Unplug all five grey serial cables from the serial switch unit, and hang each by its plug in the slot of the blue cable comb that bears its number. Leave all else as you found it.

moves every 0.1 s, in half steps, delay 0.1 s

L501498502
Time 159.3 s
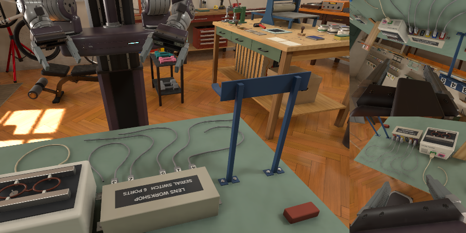C530 R405556435548574452429500429094e382446475 L485551408466550421594525476094e494459481

R501498502 L500498500501498502500
R499498503 L500498500502494508500
L499496498507484517500
L500494496511472528500
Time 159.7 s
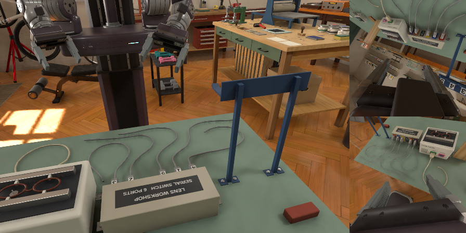C530 R405556435548574452429500429094e382446475 L485550408467550420593530480094e494459480

L500492496515462540500
L503492496519454551500
L502492499520444560500
L503494501522436568500
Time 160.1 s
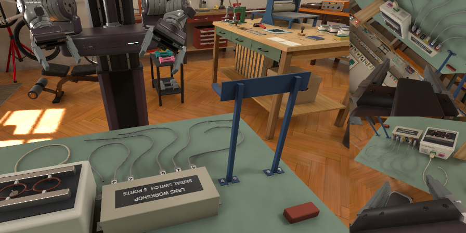C530 R405556435548574452429500429094e382446475 L485549407475551418579560513094e492456481

L503494505522430577500
L501496511522424584500
L503498517518420586500
L504500523517416587500
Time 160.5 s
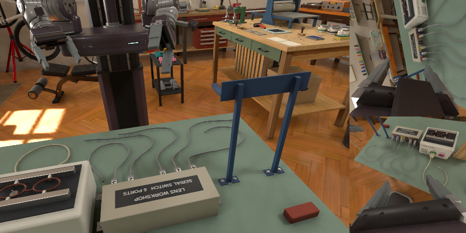C530 R405556435548574452429500429094e382446475 L486548408490555417514583554094e487453482

L502502529514414586500e478482510
L500504532510416584500
L501506534506418579500
L502508536504424573500
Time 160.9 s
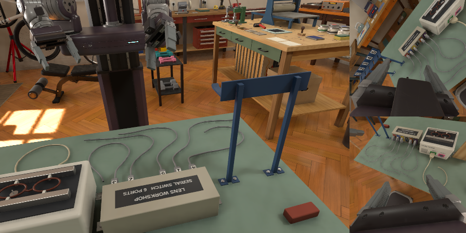C530 R405556435548573452429500429094e381446474 L486549414504561421438564546094e482449485

L500506537503428567500
L499506535502436556500
L499506531500446546500
L500504525502458536500
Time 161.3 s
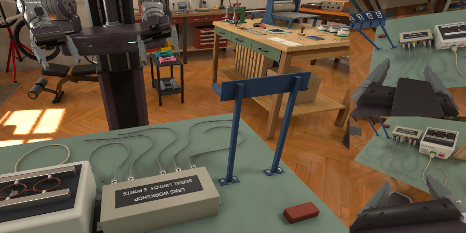C530 R405556435548574452429500429094e381446475 L486551422514568428401516496094e479447489

L501502518500470525500
L500502512499482514500
hold
hold
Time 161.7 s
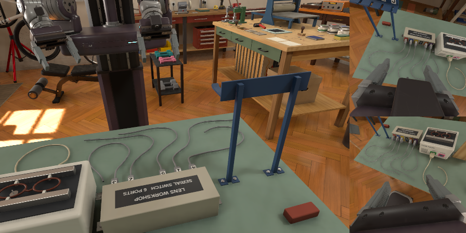C530 R405556435548574452429500429094e381446475 L486551426517570431403500476094e478446491

hold
B502498500
B510493499
B522485498
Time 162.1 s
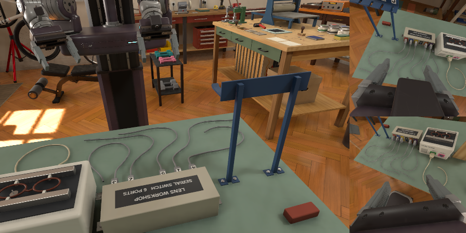C530 R405556435548573452429500429094e381446474 L486551425517570431403500476094e478446491

B533477498
B541470497
B546467496
B548466496
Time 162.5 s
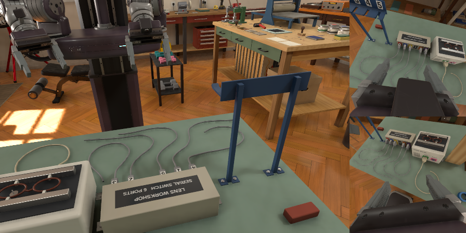C530 R397556417547574452429500430094e375446459 L478552407516571431403500477094e472447475

B545468497
B540472497
B531478498
B520486499
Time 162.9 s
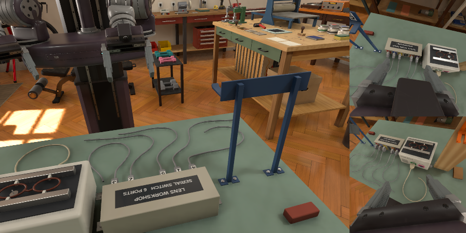C530 R388556395547574451428500430094e366446438 L468552384516571431402501478094e462446453

B509494499
hold
hold
hold
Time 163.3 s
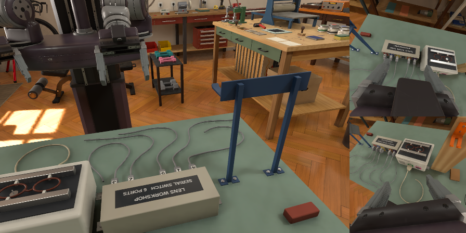C530 R386556392547574451428500431094e363446432 L467551381516571431402500478094e460446447

hold
hold
hold
hold
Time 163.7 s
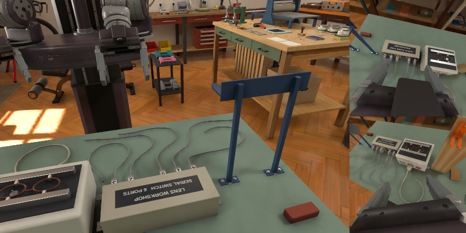C530 R386556392547574451428500431094e363446432 L467552381516571431402500478094e460446446

hold
L514518497503502501460
L529540491508502502460e517518452
L542560485514500504460e527528434
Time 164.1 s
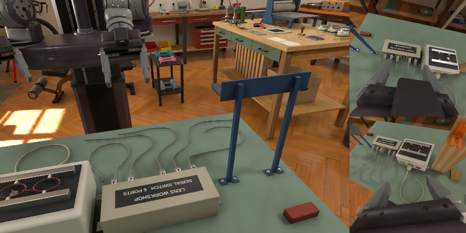C530 R386556392547573451428500431094e363446432 L468553381515571431402500479083e461447445

L550572483515500503474e538540428
L556578485515500503500e544548432
L558578486516500505500
L558576486516500505500
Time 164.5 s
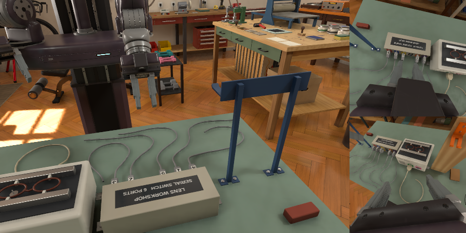C530 R386556392547574451428500431094e363446432 L480570376512580441402500479029e468456430

L556576485515498503500
L550578483514498501500
L545578482514500501500
L535574480513500502500
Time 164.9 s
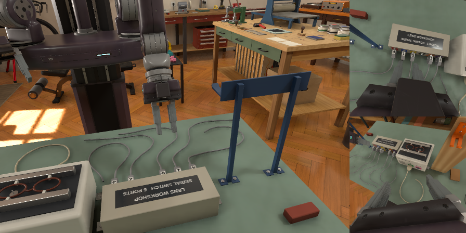C530 R386556392547574451428500431094e363446432 L491588372510587451402500479029e479469418

L525568479511500503500
L514556481508500502500
L507542484504498500500
L502522492502498499500
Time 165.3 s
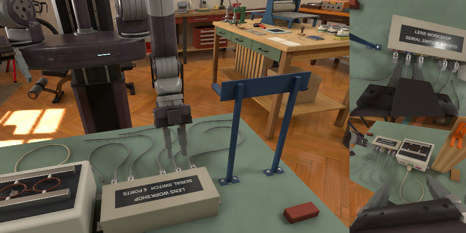C530 R386556392547574451428500431094e363446432 L496602368508590458402499479029e485482410

hold
hold
hold
hold
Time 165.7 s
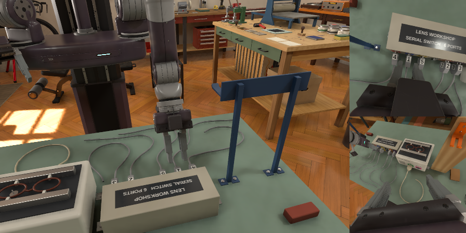C530 R386556392547574451428500431094e363446432 L496604367509590458402500479029e485485408

hold
L498496501
hold
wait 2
L502512495
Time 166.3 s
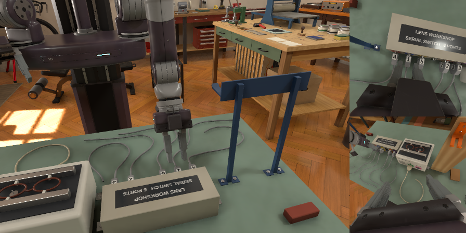C530 R386556392547574451428500431094e363446432 L496604367509590458402500479029e485485408

L502526487
L502530487
L502526487
L501524490
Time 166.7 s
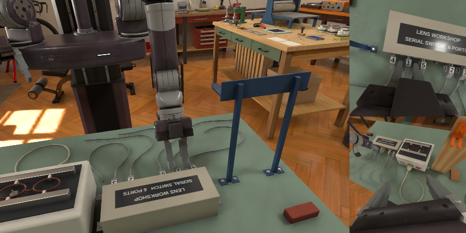C530 R386556392547574451428500431094e363446432 L497609364509591459402500479029e486489406

L501520493
L500510496
hold
hold
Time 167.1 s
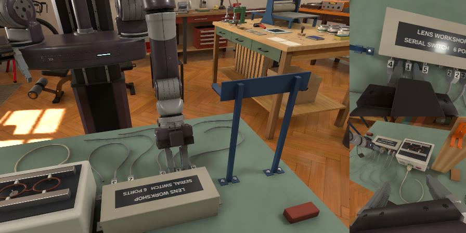C530 R386556392547574451428500431094e363446432 L497613362509591458402500479029e486494404

L499498503500500500472
hold
hold
hold
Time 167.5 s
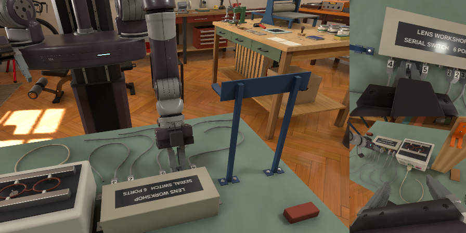C530 R386556392547574451428500431094e363446432 L497613362509591458402500479015e486494404

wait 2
L496498518
L494496533
L496486550497500499500
L503470558490500499500
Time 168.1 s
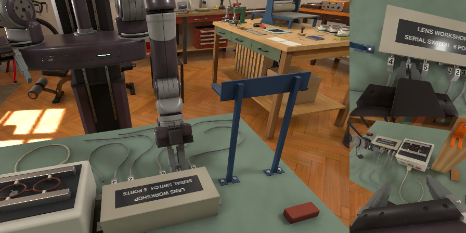C530 R387556391547574451428500431094e363446432 L496613366509590458402500479015e486494405

L519450551478500494500
L535434547470500492500
L550428543464500493500
L559428540464500493500
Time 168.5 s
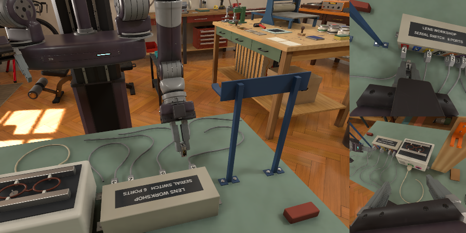C530 R386556392547573451428500431094e363446432 L500603376512582445402500479015e491486413

L570426534463500491500
L581426530463500491500
L584428526464500493500
L587428524464500493500
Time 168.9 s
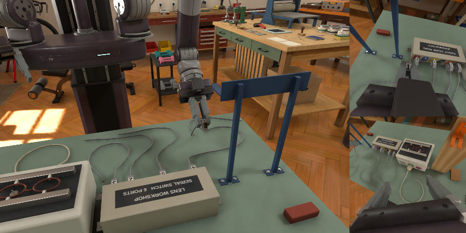C530 R386556392547574451428500431094e363446432 L517585383516561423402500479015e504481429

L588428522463500491500
L587428524463500491500
L587428524463498491500
L585428525463498491500
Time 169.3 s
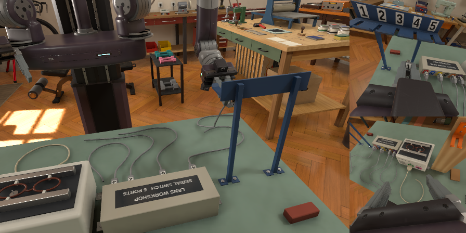C530 R386556392547574451428500431094e363446432 L536570388519537409402500479015e515480444

L586428527463500491500
L585428528464500493500
L584426526464500493500
L578430520464500493500
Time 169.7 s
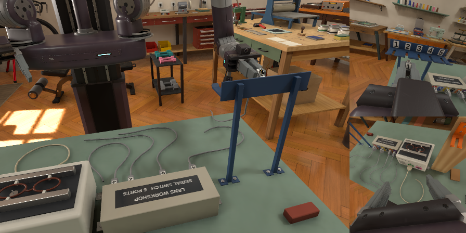C530 R387556392547574451428500431094e363446432 L555555394520511403402500479015e522483455

L558450502471500493500
L536472482479498496500
L515486482489498497500
hold
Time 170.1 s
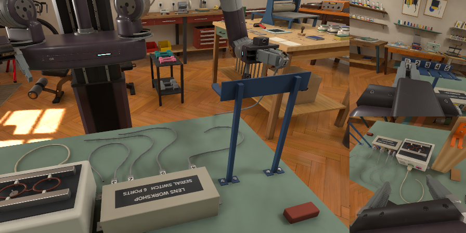C530 R387556392547574451428500431094e363446432 L566546393520492402402499480015e527488457

hold
hold
hold
hold
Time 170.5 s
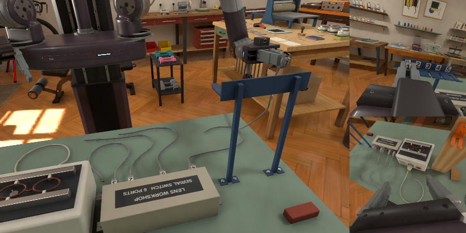C530 R387556392547574451428500431094e363446432 L566546393521491403402500479015e527488456

L497498499
hold
L496498500
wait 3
L499498482
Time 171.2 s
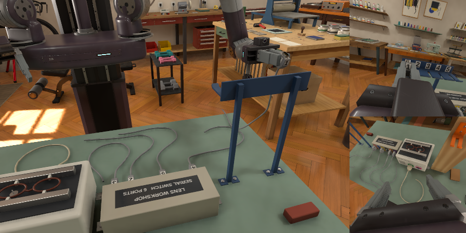C530 R387556392547574451428500431094e363446432 L566546392521491403402500479015e527488456

L502500462
L504500454
L505500456
L505502460
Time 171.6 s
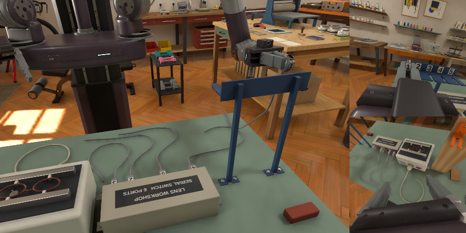C530 R387556392547574451428500431094e363446432 L567546387520491402402500480015e527489451

L505502465
L503506477
L501510493500498500513
L497508499
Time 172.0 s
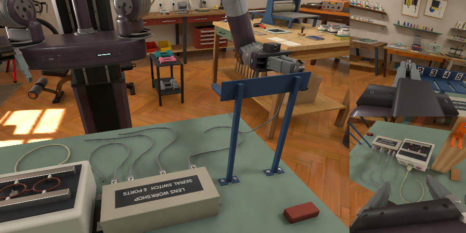C530 R387556392547574451428500431094e363446432 L568547378520491402402500480015e527492447

hold
hold
hold
hold
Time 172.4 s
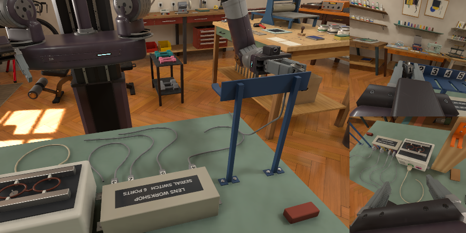C530 R387556392547574451428500431094e363446432 L569549378521491403402500479028e527493446

L492494523
L486490549
L475492567503502501500
L460500571507502501500
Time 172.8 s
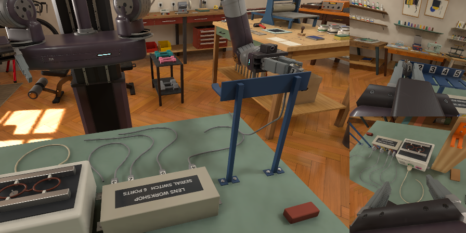C530 R387556392547574451428500431094e363446432 L568548383521492403402500478028e527491449

L434518542518500504500
L411534504529500507500
L400542485536502507500
L398544482536502507500
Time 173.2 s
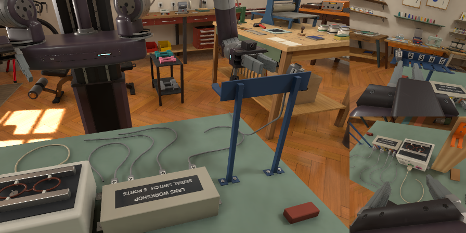C530 R387556392547574451428500431094e363446432 L554552392522505403402500478028e523483454

L396544483536502507500
L398544482537502509500
L399542479534500508500
L400542478532500507500
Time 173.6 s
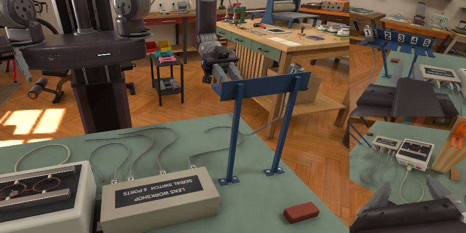C530 R386556392547574451428500431094e363446432 L535561389520529407402500479028e512475446

L399542476532502507500
L402540472532502507500
L402540468530502508500
L404540467527500508500
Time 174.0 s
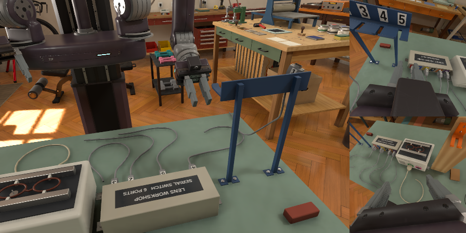C530 R386556392547574451428500431094e363446432 L511571383518555418402500479028e499471433

L405538466526500506500
L405538466528500505500
L407538465529502507500
L407538465527502508500
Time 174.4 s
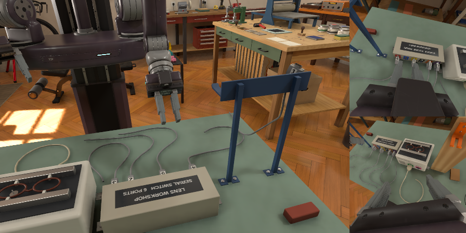C530 R386556392547574451428500431094e363446432 L490580375516571432402501478028e480470420

L407540465527500508500
L414544466526500506500
L434554464522502506500
L454562464519502505500
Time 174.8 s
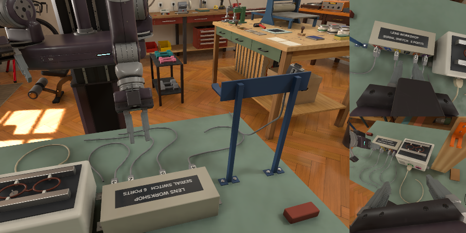C530 R386556392547574451428500431094e363446432 L471590367512584448402501478028e464473412

L481558470514500504500
L497546479506500503500
L506524490
L506504499500502500500
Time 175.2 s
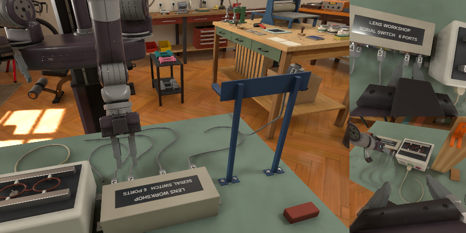C530 R386556392547574451428500431094e363446432 L464602361510590457402501478028e460484404

hold
hold
hold
hold
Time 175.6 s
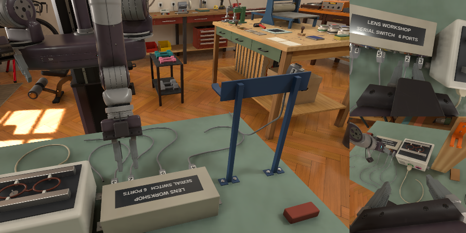C530 R386556392547574451428500431094e363446432 L465604360509590458402500479028e460485403

hold
L504498503
hold
hold
hold
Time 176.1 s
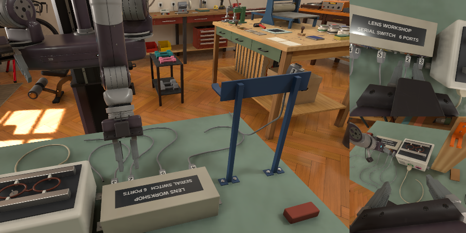C530 R386556392547574451428500431094e363446432 L465604360509590458402500479028e461485403

L502514495
L505528488
L507530487
L505526488
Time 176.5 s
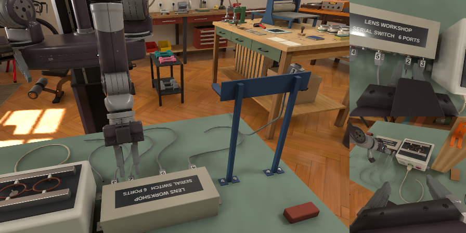C530 R386556392547574451428500431094e363446432 L466608358509590458402500479028e461488402

L503522489
L502520492
L501512497
hold
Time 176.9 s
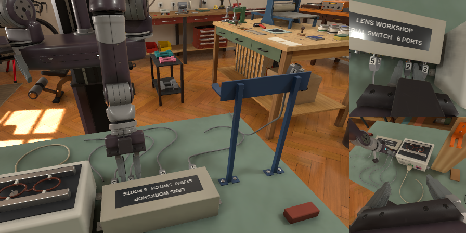C530 R386556392547574451428500431094e363446432 L466613356509590458402500479028e462494400

hold
L501496502500500500472
L501498502
hold
hold
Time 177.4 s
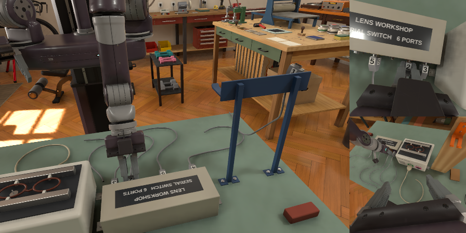C530 R386556392547574451428500431094e363446432 L466613356509590458402500479016e462494399

hold
hold
L498498517
L496496534
L499486551496500500500
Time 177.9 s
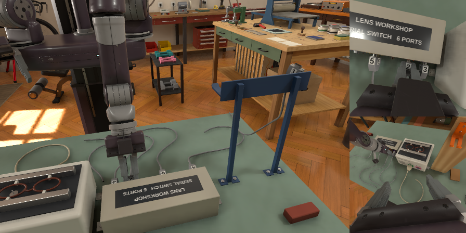C530 R386556391547574451428500431094e363446432 L466613356509590456402500479015e461494400

L507470562490500499500
L528448553476500495500
L546434550468498493500
L564428544466498492500
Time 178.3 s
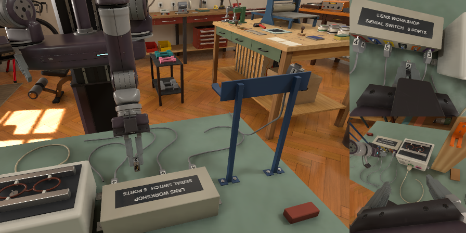C530 R386556392547573451428500431094e363446432 L470605368511583446402500479015e463489405

L575428540466500492500
L584434535466500492500e582486536
L590436530466498492500e594492541
L593438526468498493500e597494551
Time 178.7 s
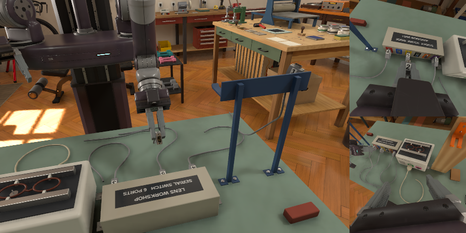C530 R386556392547574451428500431094e363446432 L484592376515569429402500480015e477483413

L593440523468500493500e596494561
L595438522468500493500e592496570
L596438524468500493500e584496572
L594438525468500493500
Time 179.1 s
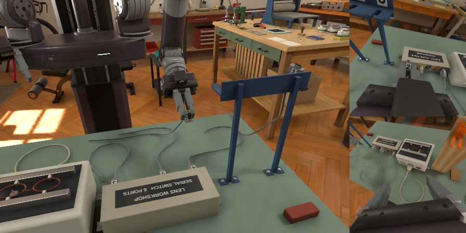C530 R386556392547574451428500431094e363446432 L507577381518548414402499479015e498481426

L595438527468500493500
L597436526468498493500
L594438525468498493500
L593438526470500492500
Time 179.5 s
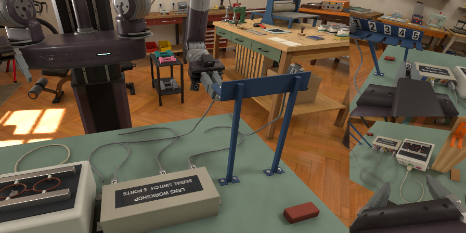C530 R386556392547574451428500431094e363446432 L527564386520526405402499479015e512480442

L591438527470500492500
L590438525469500494500
L587440520471500493500
L564456501475498493500
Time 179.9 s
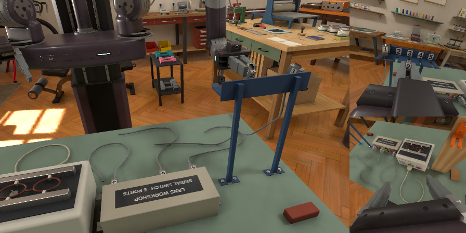C530 R386556392547574451428500431094e363446432 L548551391520503402402499480015e520482453

L539474483482498496500
L515488482490498499500
hold
hold
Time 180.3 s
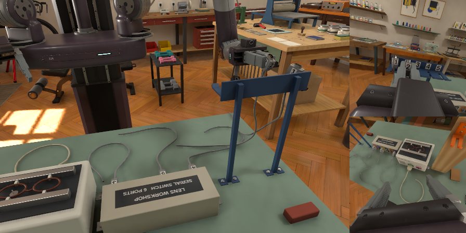C530 R387556392547574451428500431094e363446432 L556546389521491403402499479015e523486453

hold
hold
hold
L496498500
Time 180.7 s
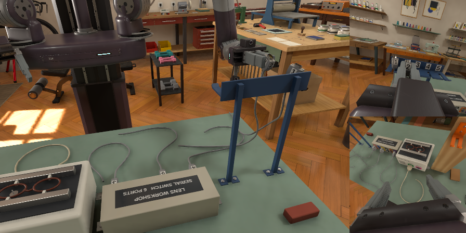C530 R386556392547574451428500431094e363446432 L555546389521491403402499479015e523486453

L495498498
hold
hold
hold
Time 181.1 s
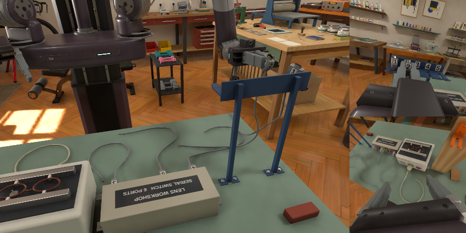C530 R386556392547574451428500431094e363446432 L555546389521492403402500479015e523486452

hold
hold
hold
hold
L500500484
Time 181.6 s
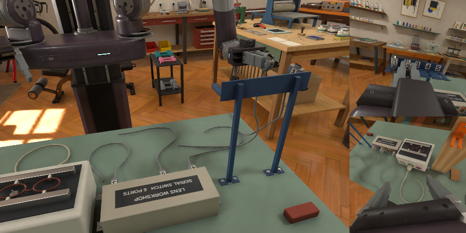C530 R387556392547574451428500431094e363446432 L555546389521492403402500479015e523486452

L505500468
L507500459
L507500459
L506502462
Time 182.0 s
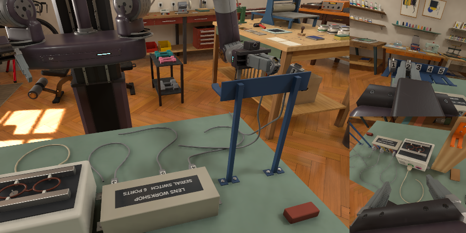C530 R387556392547574451428500431094e363446432 L557546382521491403402500479015e523487448

L505502468
L501508481
L501510493500500500513
L499506498
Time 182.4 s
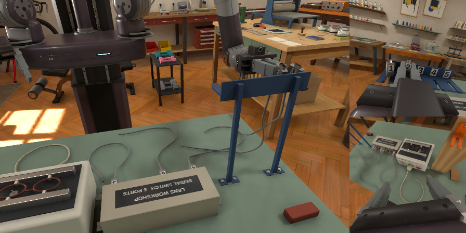C530 R386556392547574451428500431094e363446432 L558548376521491403402500479015e522489444

hold
hold
hold
hold
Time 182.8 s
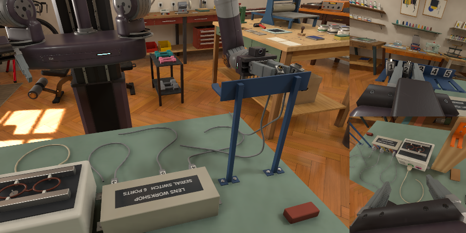C530 R386556392547574451428500431094e363446432 L558549376521492403402499479028e523490443

hold
L493494525
L486492549
L475494567502500499500
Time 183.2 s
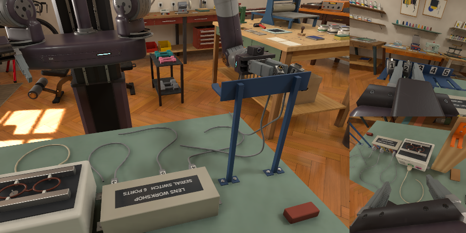C530 R387556392547574451428500431094e363446432 L557548379521492403402499479028e523489445

L461500570507500501500
L434516542518500504500
L412534506529500507500
L400542485534502508500
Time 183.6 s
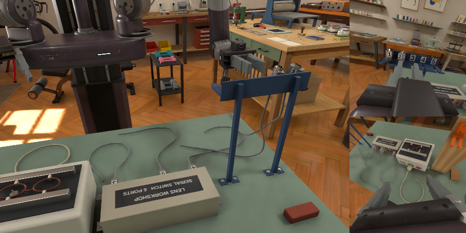C530 R387556392547574451428500431094e363446432 L546551390521502402402500479028e521484452

L396544483536502507500
L398544482536502507500
L399544483534500508500
L400544481534500508500
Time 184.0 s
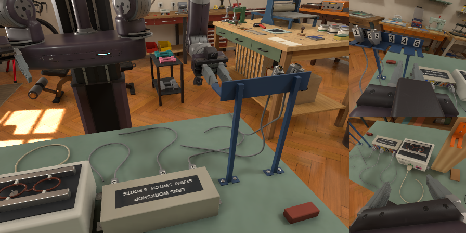C530 R386556392547574451428500431094e363446432 L525561386520528406402500479028e511476445

L400544478533502506500
L401542475532502507500
L402540472530500508500
L403540470529500507500
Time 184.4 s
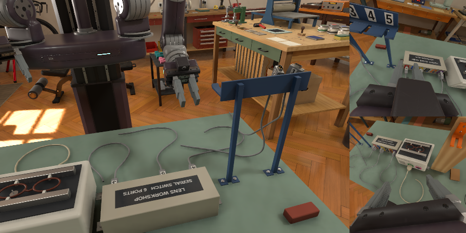C530 R386556392547574451428500431094e363446432 L503571381518552416402500479028e496472432

L406538468526502506500
L406538468526502506500
L406538468527500508500
L407538465527500508500
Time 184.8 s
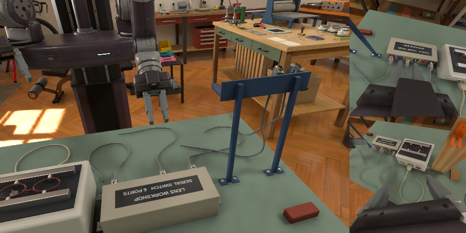C530 R386556392547574451428500431094e363446432 L483580374516568429402500479028e476471419

L408538467526502506500
L408540467526502506500
L414544466527500508500
L434554464525500507500
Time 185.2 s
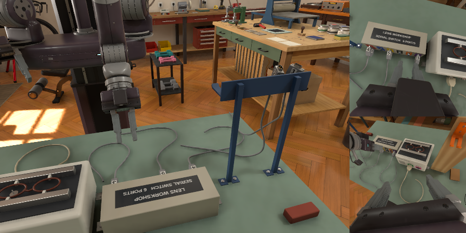C530 R386556392547574451428500431094e363446432 L465588367513580442402501479028e458473412

L457562464519502505500
L482556469512502505500
L501544477506502503500
L507524487
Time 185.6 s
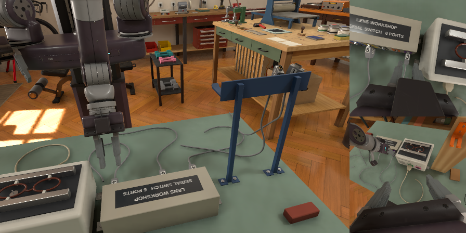C530 R386556392547574451428500431094e363446432 L454600360510589455402500479028e452482404

L503506498500500500500
hold
hold
L503498501
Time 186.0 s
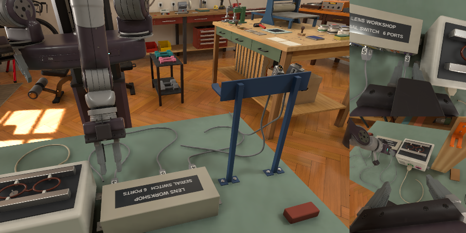C530 R386556392547574451428500431094e363446432 L454604358510589456402500479028e452486403

hold
L504498503
L506498503
hold
hold
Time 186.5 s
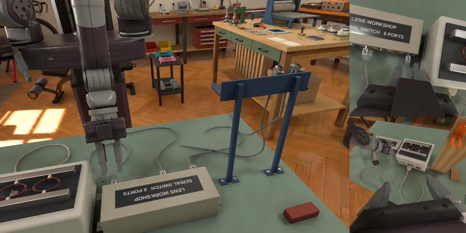C530 R386556392547574451428500431094e363446432 L455604358510589456402500479028e453486403

hold
L502512495
L504526486
L506530485
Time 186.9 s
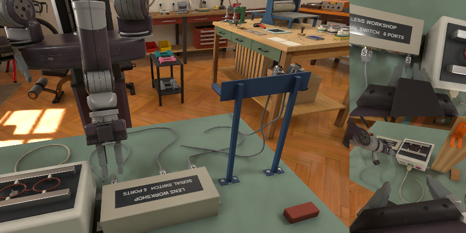C530 R386556392547574451428500431094e363446432 L455606357510589456402500479028e453487402

L504526486
L503522489
L502520492
L501512497
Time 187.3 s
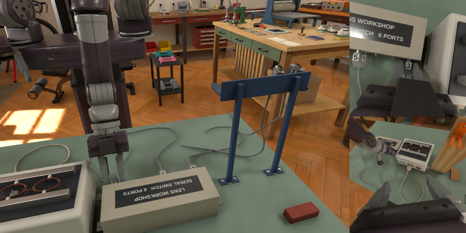C530 R386556392547574451428500431094e363446432 L456612354510589456402500479028e453493399

hold
hold
L501498502500500500472
L501498502
hold
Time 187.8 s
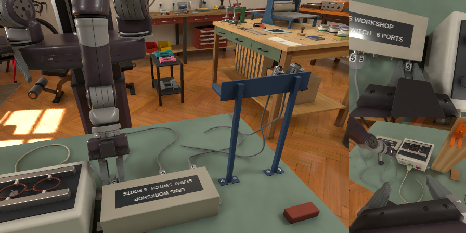C530 R386556392547574451428500431094e363446432 L456613353510589456402500479017e453495399

hold
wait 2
L498498517
L496496534
L500486553496500500500
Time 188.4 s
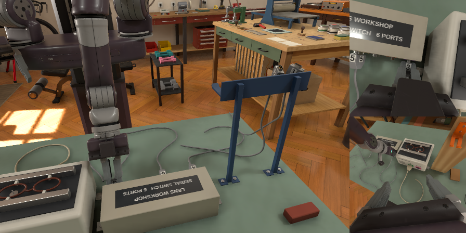C530 R386556391547574451428500431094e363446432 L456613353510589455402500479015e453495399

L508470560489500497500
L528448553478500494500
L546434550468500493500
L564428544464500493500
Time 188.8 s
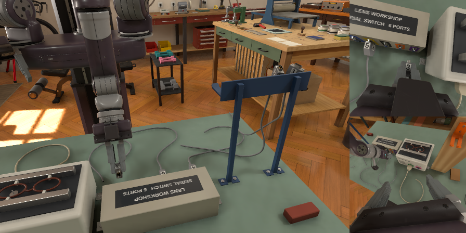C530 R386556392547573451428500431094e363446432 L458607364511584447402500479015e453489404

L576428542466498492500
L585432537466498492500
L590436530467500491500
L593438526468500493500
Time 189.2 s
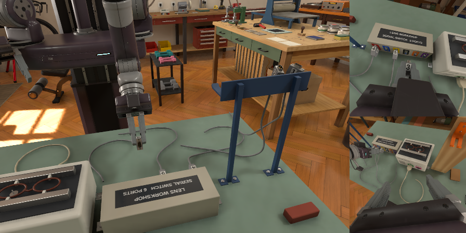C530 R386556392547574451428500431094e363446432 L471593372514570430402500479015e466483411

L596438524468498493500
L596440524468498493500
L596440524468500493500
L596438524468500493500
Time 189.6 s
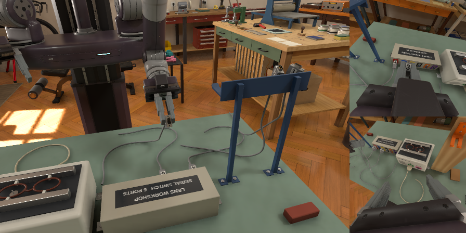C530 R386556392547573451428500431094e363446432 L493579378518549415402500479015e488482421

L595438527470498492500
L595438527470498492500
L595438527469500494500
L594438528469500494500
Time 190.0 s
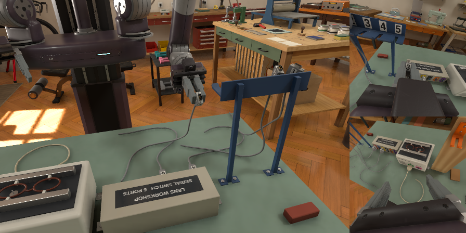C530 R386556392547573451428500431094e363446432 L511567383520531407402500479015e505481437

L591438527471500493500
L590438525470500492500
L585444521471498493500
L564458501476498495500
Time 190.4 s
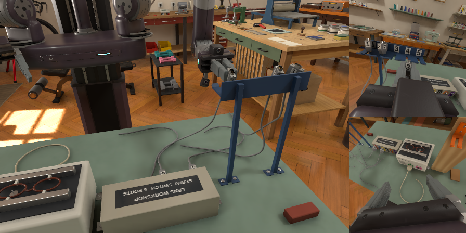C530 R386556392547574451428500431094e363446432 L534552389520505402402500480015e515481450

L538474481482498496500
L514486481489500497500
hold
hold
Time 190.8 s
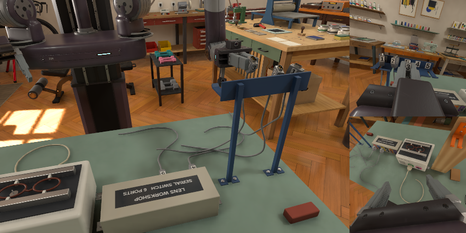C530 R387556392547574451428500431094e363446432 L544546387520492402402499480015e518484450

hold
hold
hold
hold
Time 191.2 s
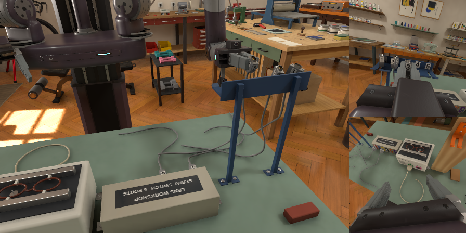C530 R386556392547574451428500431094e363446432 L544546387520491403402500480015e518484450

L496498500
L494498501
L496498500
hold
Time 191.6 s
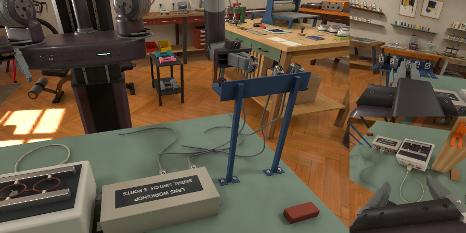C530 R386556392547574451428500431094e363446432 L544546387520491403402500479015e518484450

hold
L503500485
L505500468
L507502459
L506502458
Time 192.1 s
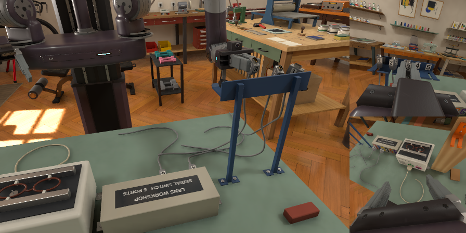C530 R386556392547574451428500431094e363446432 L545546383520491402402500480015e518485447

L506502462
L507502468
L503506480
L500510491500498500513
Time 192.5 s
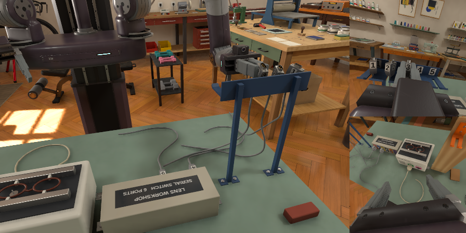C530 R386556392547574451428500431094e363446432 L547547375520491402402500480015e517487441

L499506498
hold
hold
hold
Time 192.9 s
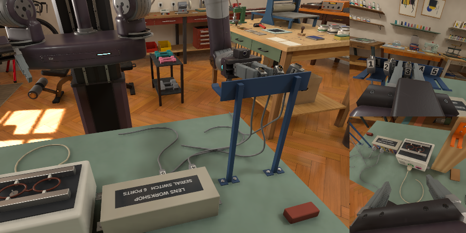C530 R386556392547574451428500431094e363446432 L547549373521491403402500479028e518489440

hold
hold
hold
L499498503
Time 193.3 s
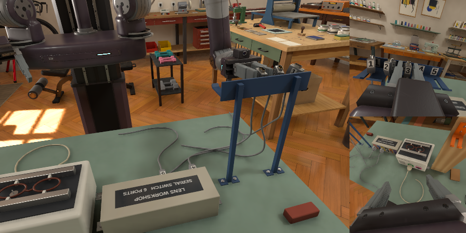C530 R386556392547574451428500431094e363446432 L547549373521491403402500479028e517488440

hold
hold
hold
L492494527
L485492552
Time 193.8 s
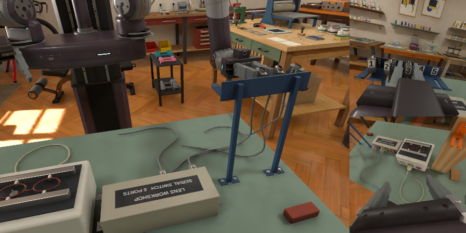C530 R386556392547574451428500431094e363446432 L547549373521491403402500479028e518489440

L476496568505500502500
L471504571513502502500
L464520546523502503500
L459538514532500507500
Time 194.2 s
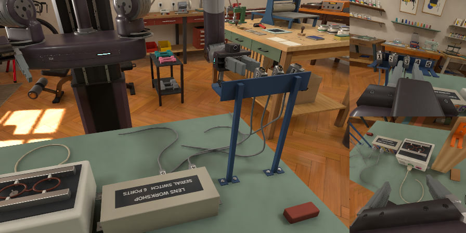C530 R386556392547574451428500431094e363446432 L543549387521496402402500479028e518484449

L456546495537500509500
L457546492537502509500
L457546492539502508500
L457548492539500508500
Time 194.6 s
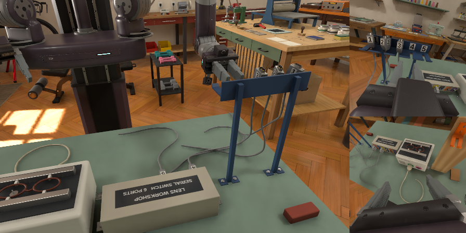C530 R386556392547574451428500431094e363446432 L534558388520522405402500479028e513478448

L453548490539500508500
L454548487537500509500
L453550483537500509500
L453552478539500508500
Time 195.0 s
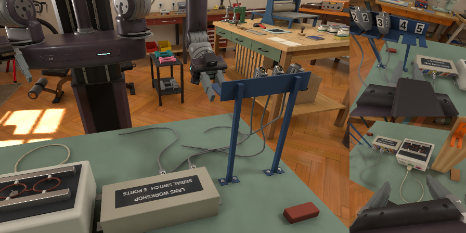C530 R386556392547574451428500431094e363446432 L524569386518549415402500479028e506473441

L453552474539500508500
L451554470539500508500
L452556467539500508500
L455558468537500509500
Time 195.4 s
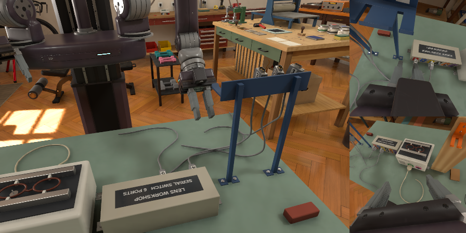C530 R386556392547574451428500431094e363446432 L514582380515572433402500479028e497472429

L463566466532500507500
L473572465526500506500
L488566470519500505500
L499550478511500503500
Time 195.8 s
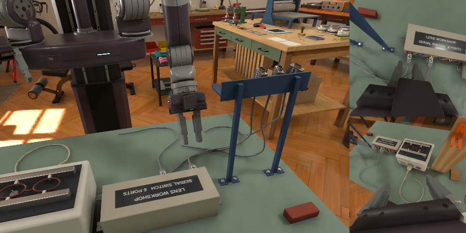C530 R386556392547574451428500431094e363446432 L507594373511586451402500479028e492479416

L503526489
hold
hold
hold
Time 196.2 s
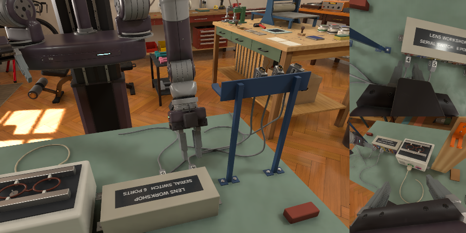C530 R386556392547574451428500431094e363446432 L506604369509590457402500479028e492485412

hold
hold
hold
L501498502
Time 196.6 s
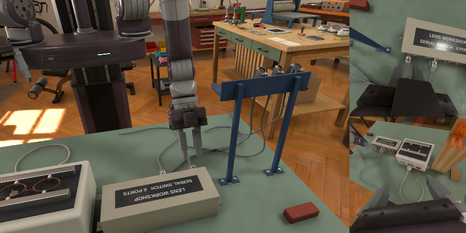C530 R386556392547574451428500431094e363446432 L506604369509590457402500479028e492485412

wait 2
L500498500
hold
L499506498
L500520491
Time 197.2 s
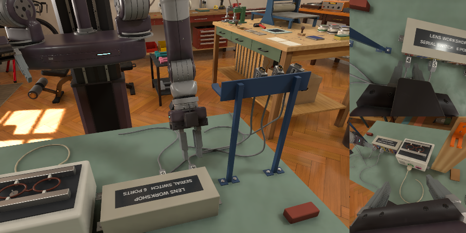C530 R386556392547574451428500431094e363446432 L506604369509590457402500479028e492485412

L501528486
L502528487
L501526490
L500524491
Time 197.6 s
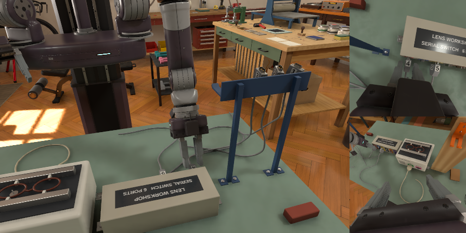C530 R386556392547574451428500431094e363446432 L507609366509590457402500479028e493491409

L501518493
hold
hold
L499496503500500500472
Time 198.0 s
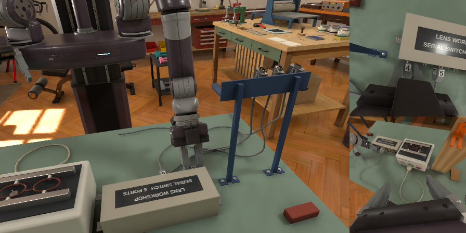C530 R386556392547574451428500431094e363446432 L507613364509590457402500479028e493495408

hold
hold
hold
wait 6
L494498517
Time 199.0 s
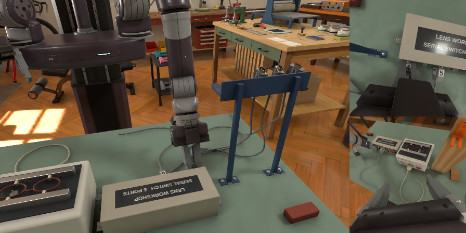C530 R386556392547574451428500431094e363446432 L507613364509590457402500479015e493495408

L491496533
L491486549497500499500
L492472555492500498500
L500454546479500496500
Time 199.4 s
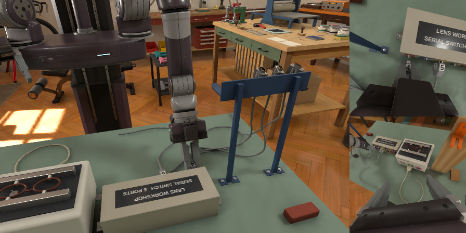C530 R387556391547574451428500431094e363446432 L506612369510589456402500479015e493493410

L509438541471500493500
L517430534466500492500
L521428529464502493500
L524428526464502493500
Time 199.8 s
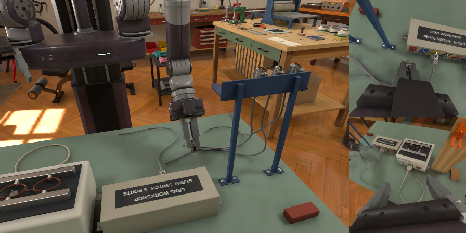C530 R386556392547574451428500431094e363446432 L508600378514578439402500479015e496486420

L528428521464500493500
L531428515463500491500
L534428511463500491500
L536428512463500491500
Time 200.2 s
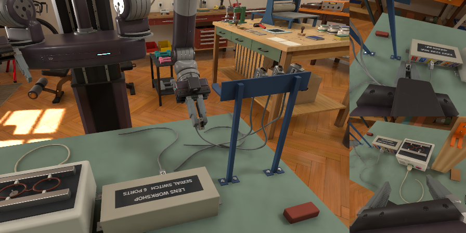C530 R386556392547574451428500431094e363446432 L514584382517559421402500479015e502481431

L536426512461500492500
L536426512462500494500
L535428513464500493500
L536426514463500491500
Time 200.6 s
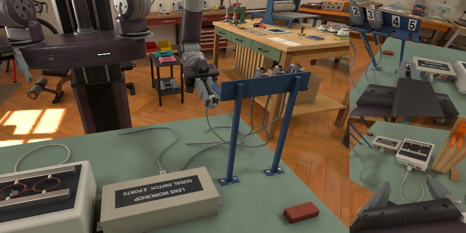C530 R386556392547574451428500431094e363446432 L521569385520534408402500479015e508480441

L535426513463500491500
L534426511463502491500
L533430509463502491500
L526452493471500493500
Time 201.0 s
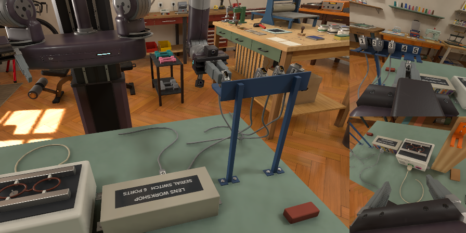C530 R386556392547574451428500431094e363446432 L529553387521508402402500479015e511480448

L516472480479500496500
L506486483
L501496493
hold
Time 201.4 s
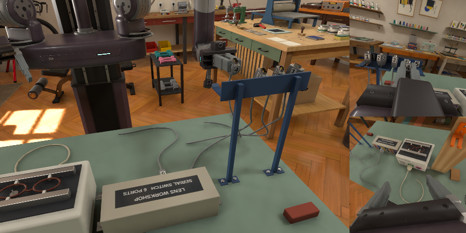C530 R387556392547574451428500431094e363446432 L533546385520492402402500480015e513483446

hold
hold
hold
hold
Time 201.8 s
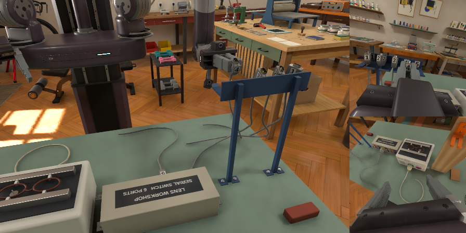C530 R386556392547574451428500431094e363446432 L533546385520492402402500479015e513483446

L503498485
L506500467
L507502459
L507502459
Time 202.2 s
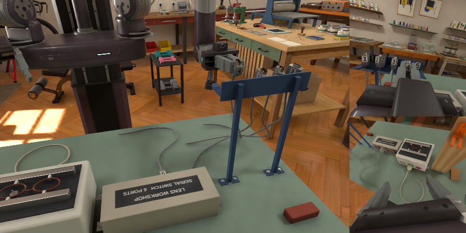C530 R386556392547574451428500431094e363446432 L534546381520491402402500480015e513484444

L506502462500498500500
L505504468
L503508480
L500510491500500500513
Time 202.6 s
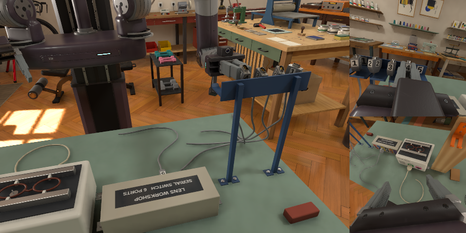C530 R386556392547574451428500431094e363446432 L536547373521491403402500479015e512485438

L499506498
hold
hold
hold
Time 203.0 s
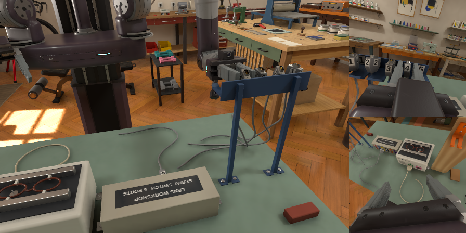C530 R386556392547574451428500431094e363446432 L536549371521491403402500479028e512487437

hold
hold
L495494524
L488492548
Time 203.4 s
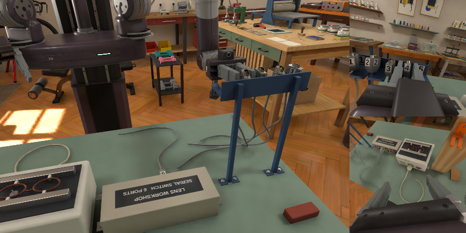C530 R386556392547574451428500431094e363446432 L536549372521491403402500479028e512487437

L480494566503500501500
L472500573507500501500
L463516548518502504500
L455532514529502507500
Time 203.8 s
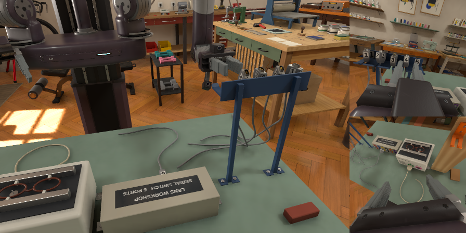C530 R386556392547574451428500431094e363446432 L532549386522496402402500478028e513484445

L450540496533500506500
L450542493534500508500
L450544493536502507500
L449544492536502507500
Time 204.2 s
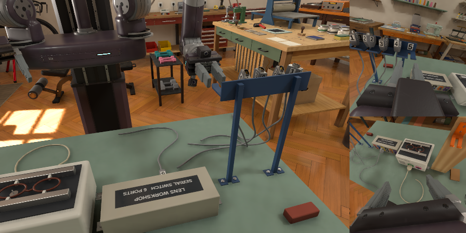C530 R386556392547574451428500431094e363446432 L523557385521518404402500479028e507478444

L450544489534500508500
L449544487534500508500
L447544484536500507500
L446544482536500507500
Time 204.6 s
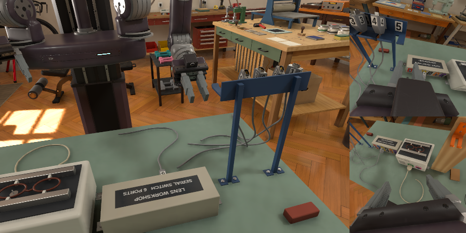C530 R386556392547574451428500431094e363446432 L512567383519544412402500479028e499473437

L446546477534500508500
L447548475534500508500
L445548471537500509500
L444548470536500507500
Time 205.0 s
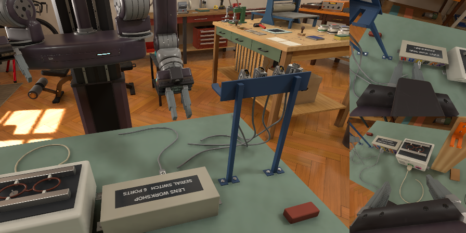C530 R386556392547574451428500431094e363446432 L499579377515569429402500479028e488470427

L445552467534500508500
L448556465533500509500
L460564465529502507500
L475566468524502505500
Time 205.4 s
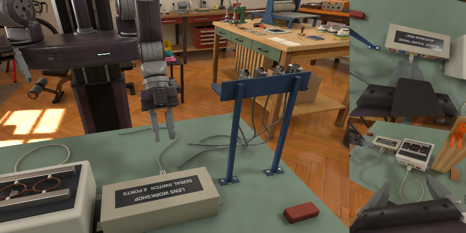C530 R386556392547574451428500431094e363446432 L488590371512584447402500478028e478473416

L490558474516500505500
L499544482508500502500
L502524492
hold
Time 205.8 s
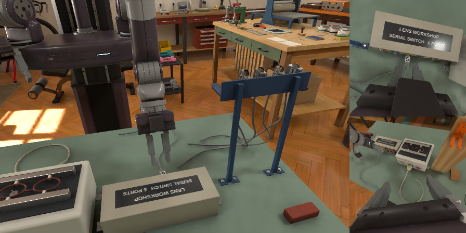C530 R386556392547574451428500431094e363446432 L485604364509591459402500479028e476484407

hold
L499498503500500500500
L501498502
hold
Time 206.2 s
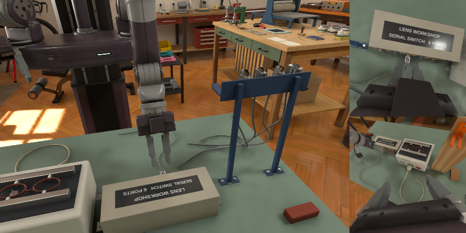C530 R386556392547574451428500431094e363446432 L485604364509591459402500479028e476485407

L501500502
L503512496
L503526489
L505530488
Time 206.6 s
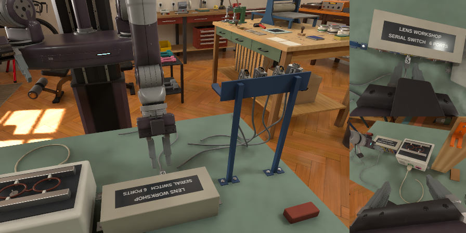C530 R386556392547574451428500431094e363446432 L486606363509591459402500479028e477486406

L503528489
L503524489
L502520492
L501510497
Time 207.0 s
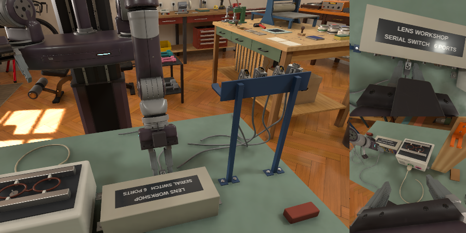C530 R386556392547574451428500431094e363446432 L487612360509591459402500479028e477493403

hold
hold
L499498503500500500472
hold
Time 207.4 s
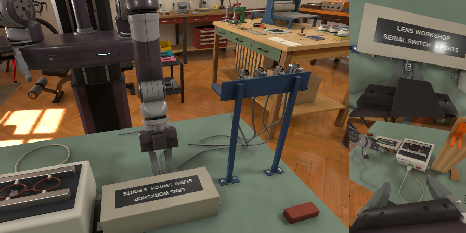C530 R386556392547574451428500431094e363446432 L487613360509591459402500479023e477494403

hold
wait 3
L497498515
L493496532
L492488548496500500500
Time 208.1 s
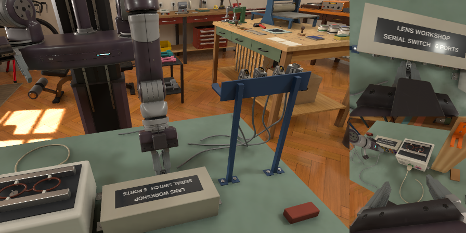C530 R386556391547574451428500431094e363446432 L487613360509590458402500479015e477494403

L496472558490500499500
L506450547479500496500
L516436541471500493500
L524430535466500492500
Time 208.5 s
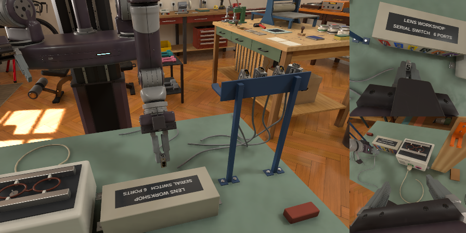C530 R386556392547573451428500431094e363446432 L486605371511585448402500479015e478489408

L529428532463500491500
L535428526463500491500e538482538
L540428521463500491500e545488539
L545428518461500492500e550492543
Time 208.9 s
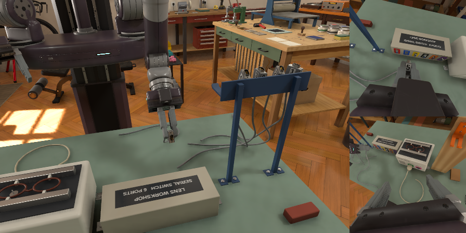C530 R386556392547574451428500431094e363446431 L493590377515567428402500480015e484482417

L547428515461498492500e551496545
L549428514461498492500e549498546
L547428515463500491500e548500549
L550426516463500491500
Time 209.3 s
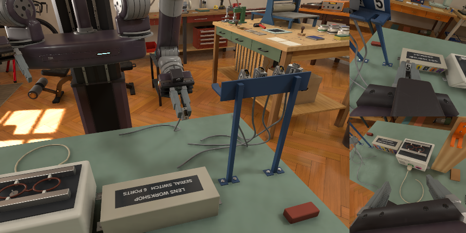C530 R386556392547574451428500431094e363446431 L503575381519544412402500479015e495481427

L548426517463500491500
L548426517461500492500
L548424517460500490500
L546426516462500489500
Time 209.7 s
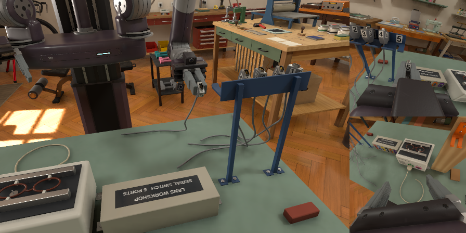C530 R386556392547574451428500431094e363446431 L513559384521518404402499479015e504480438

L543432511466500492500
L534450495471500493500
L523470480479500496500
L511486482489500497500
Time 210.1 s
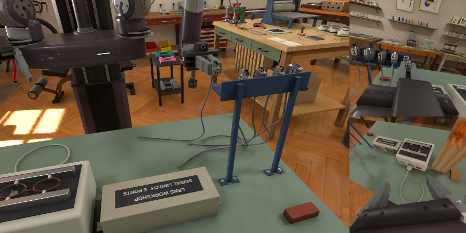C530 R386556392547574451428500431094e363446431 L522547384521495402402500479015e508481443

hold
hold
hold
hold
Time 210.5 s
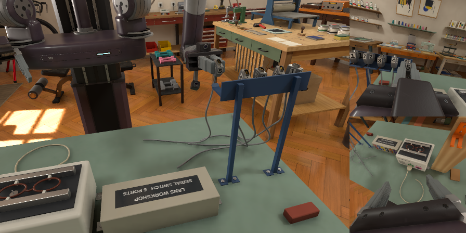C530 R386556392547574451428500431094e363446431 L523546383521492403402500479015e508483442

L503500485
L506502467
L507502459
L508502457
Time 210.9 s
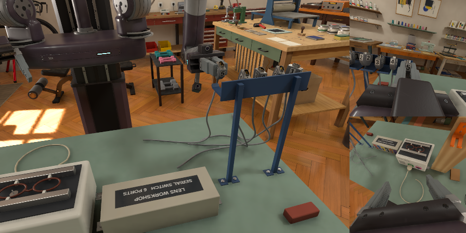C530 R386556392547574451428500431094e363446431 L524546378520491402402500479015e508483439

L508502461
L506502469
L503508480
L501510493500500500513
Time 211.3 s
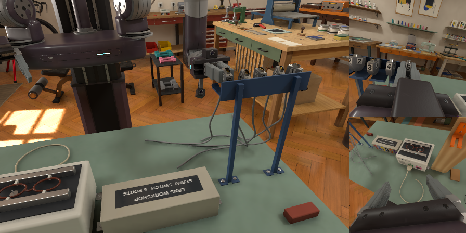C530 R386556392547574451428500431094e363446431 L525547370520492402402500479015e506484434

L499506498
L498502501
hold
hold
hold
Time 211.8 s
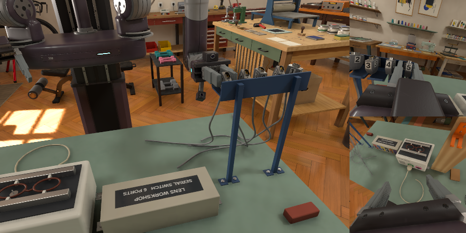C530 R386556392547574451428500431094e363446431 L525549369520492402402500480028e507486433

L494494522
L489490545
L487490567
L486490581503500501540
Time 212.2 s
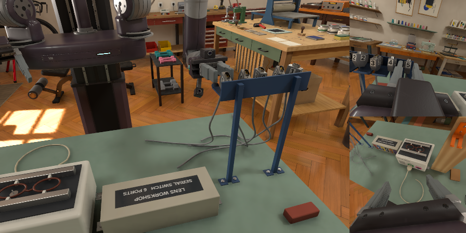C530 R386556392547574451428500431094e363446431 L524548374520492402402500479028e507485436

L496488578515500503540
L503488567526500506540
L506488561532500507530
L508488555532500507500
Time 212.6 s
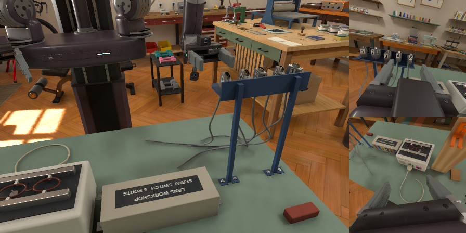C530 R386556392547574451428500431094e363446431 L524546392521506402402500479087e508476449

L508490546526500506500
L506494531520500503500
L503496517
L501498506504500503500
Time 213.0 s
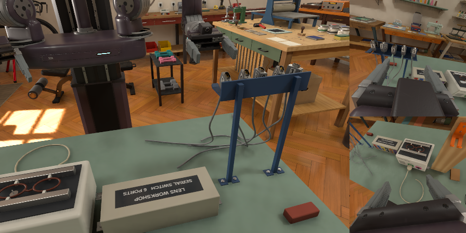C530 R386556392547574451428500431094e363446431 L525544400521523405402500479094e503463459

hold
hold
hold
hold
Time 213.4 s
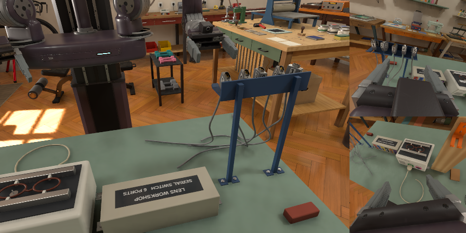C530 R386556392547574451428500431094e363446431 L525544401520524405402499479094e502462459

hold
hold
hold
hold
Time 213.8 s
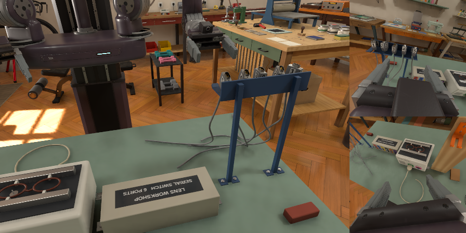C530 R386556392547574451428500431094e363446431 L525544401520524405402499479094e503462459

hold
hold
hold
hold
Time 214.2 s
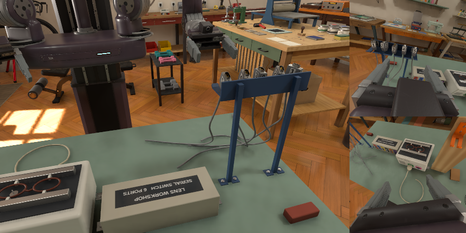C530 R386556392547574451428500431094e363446431 L525544401520524405402499479094e503462459

done
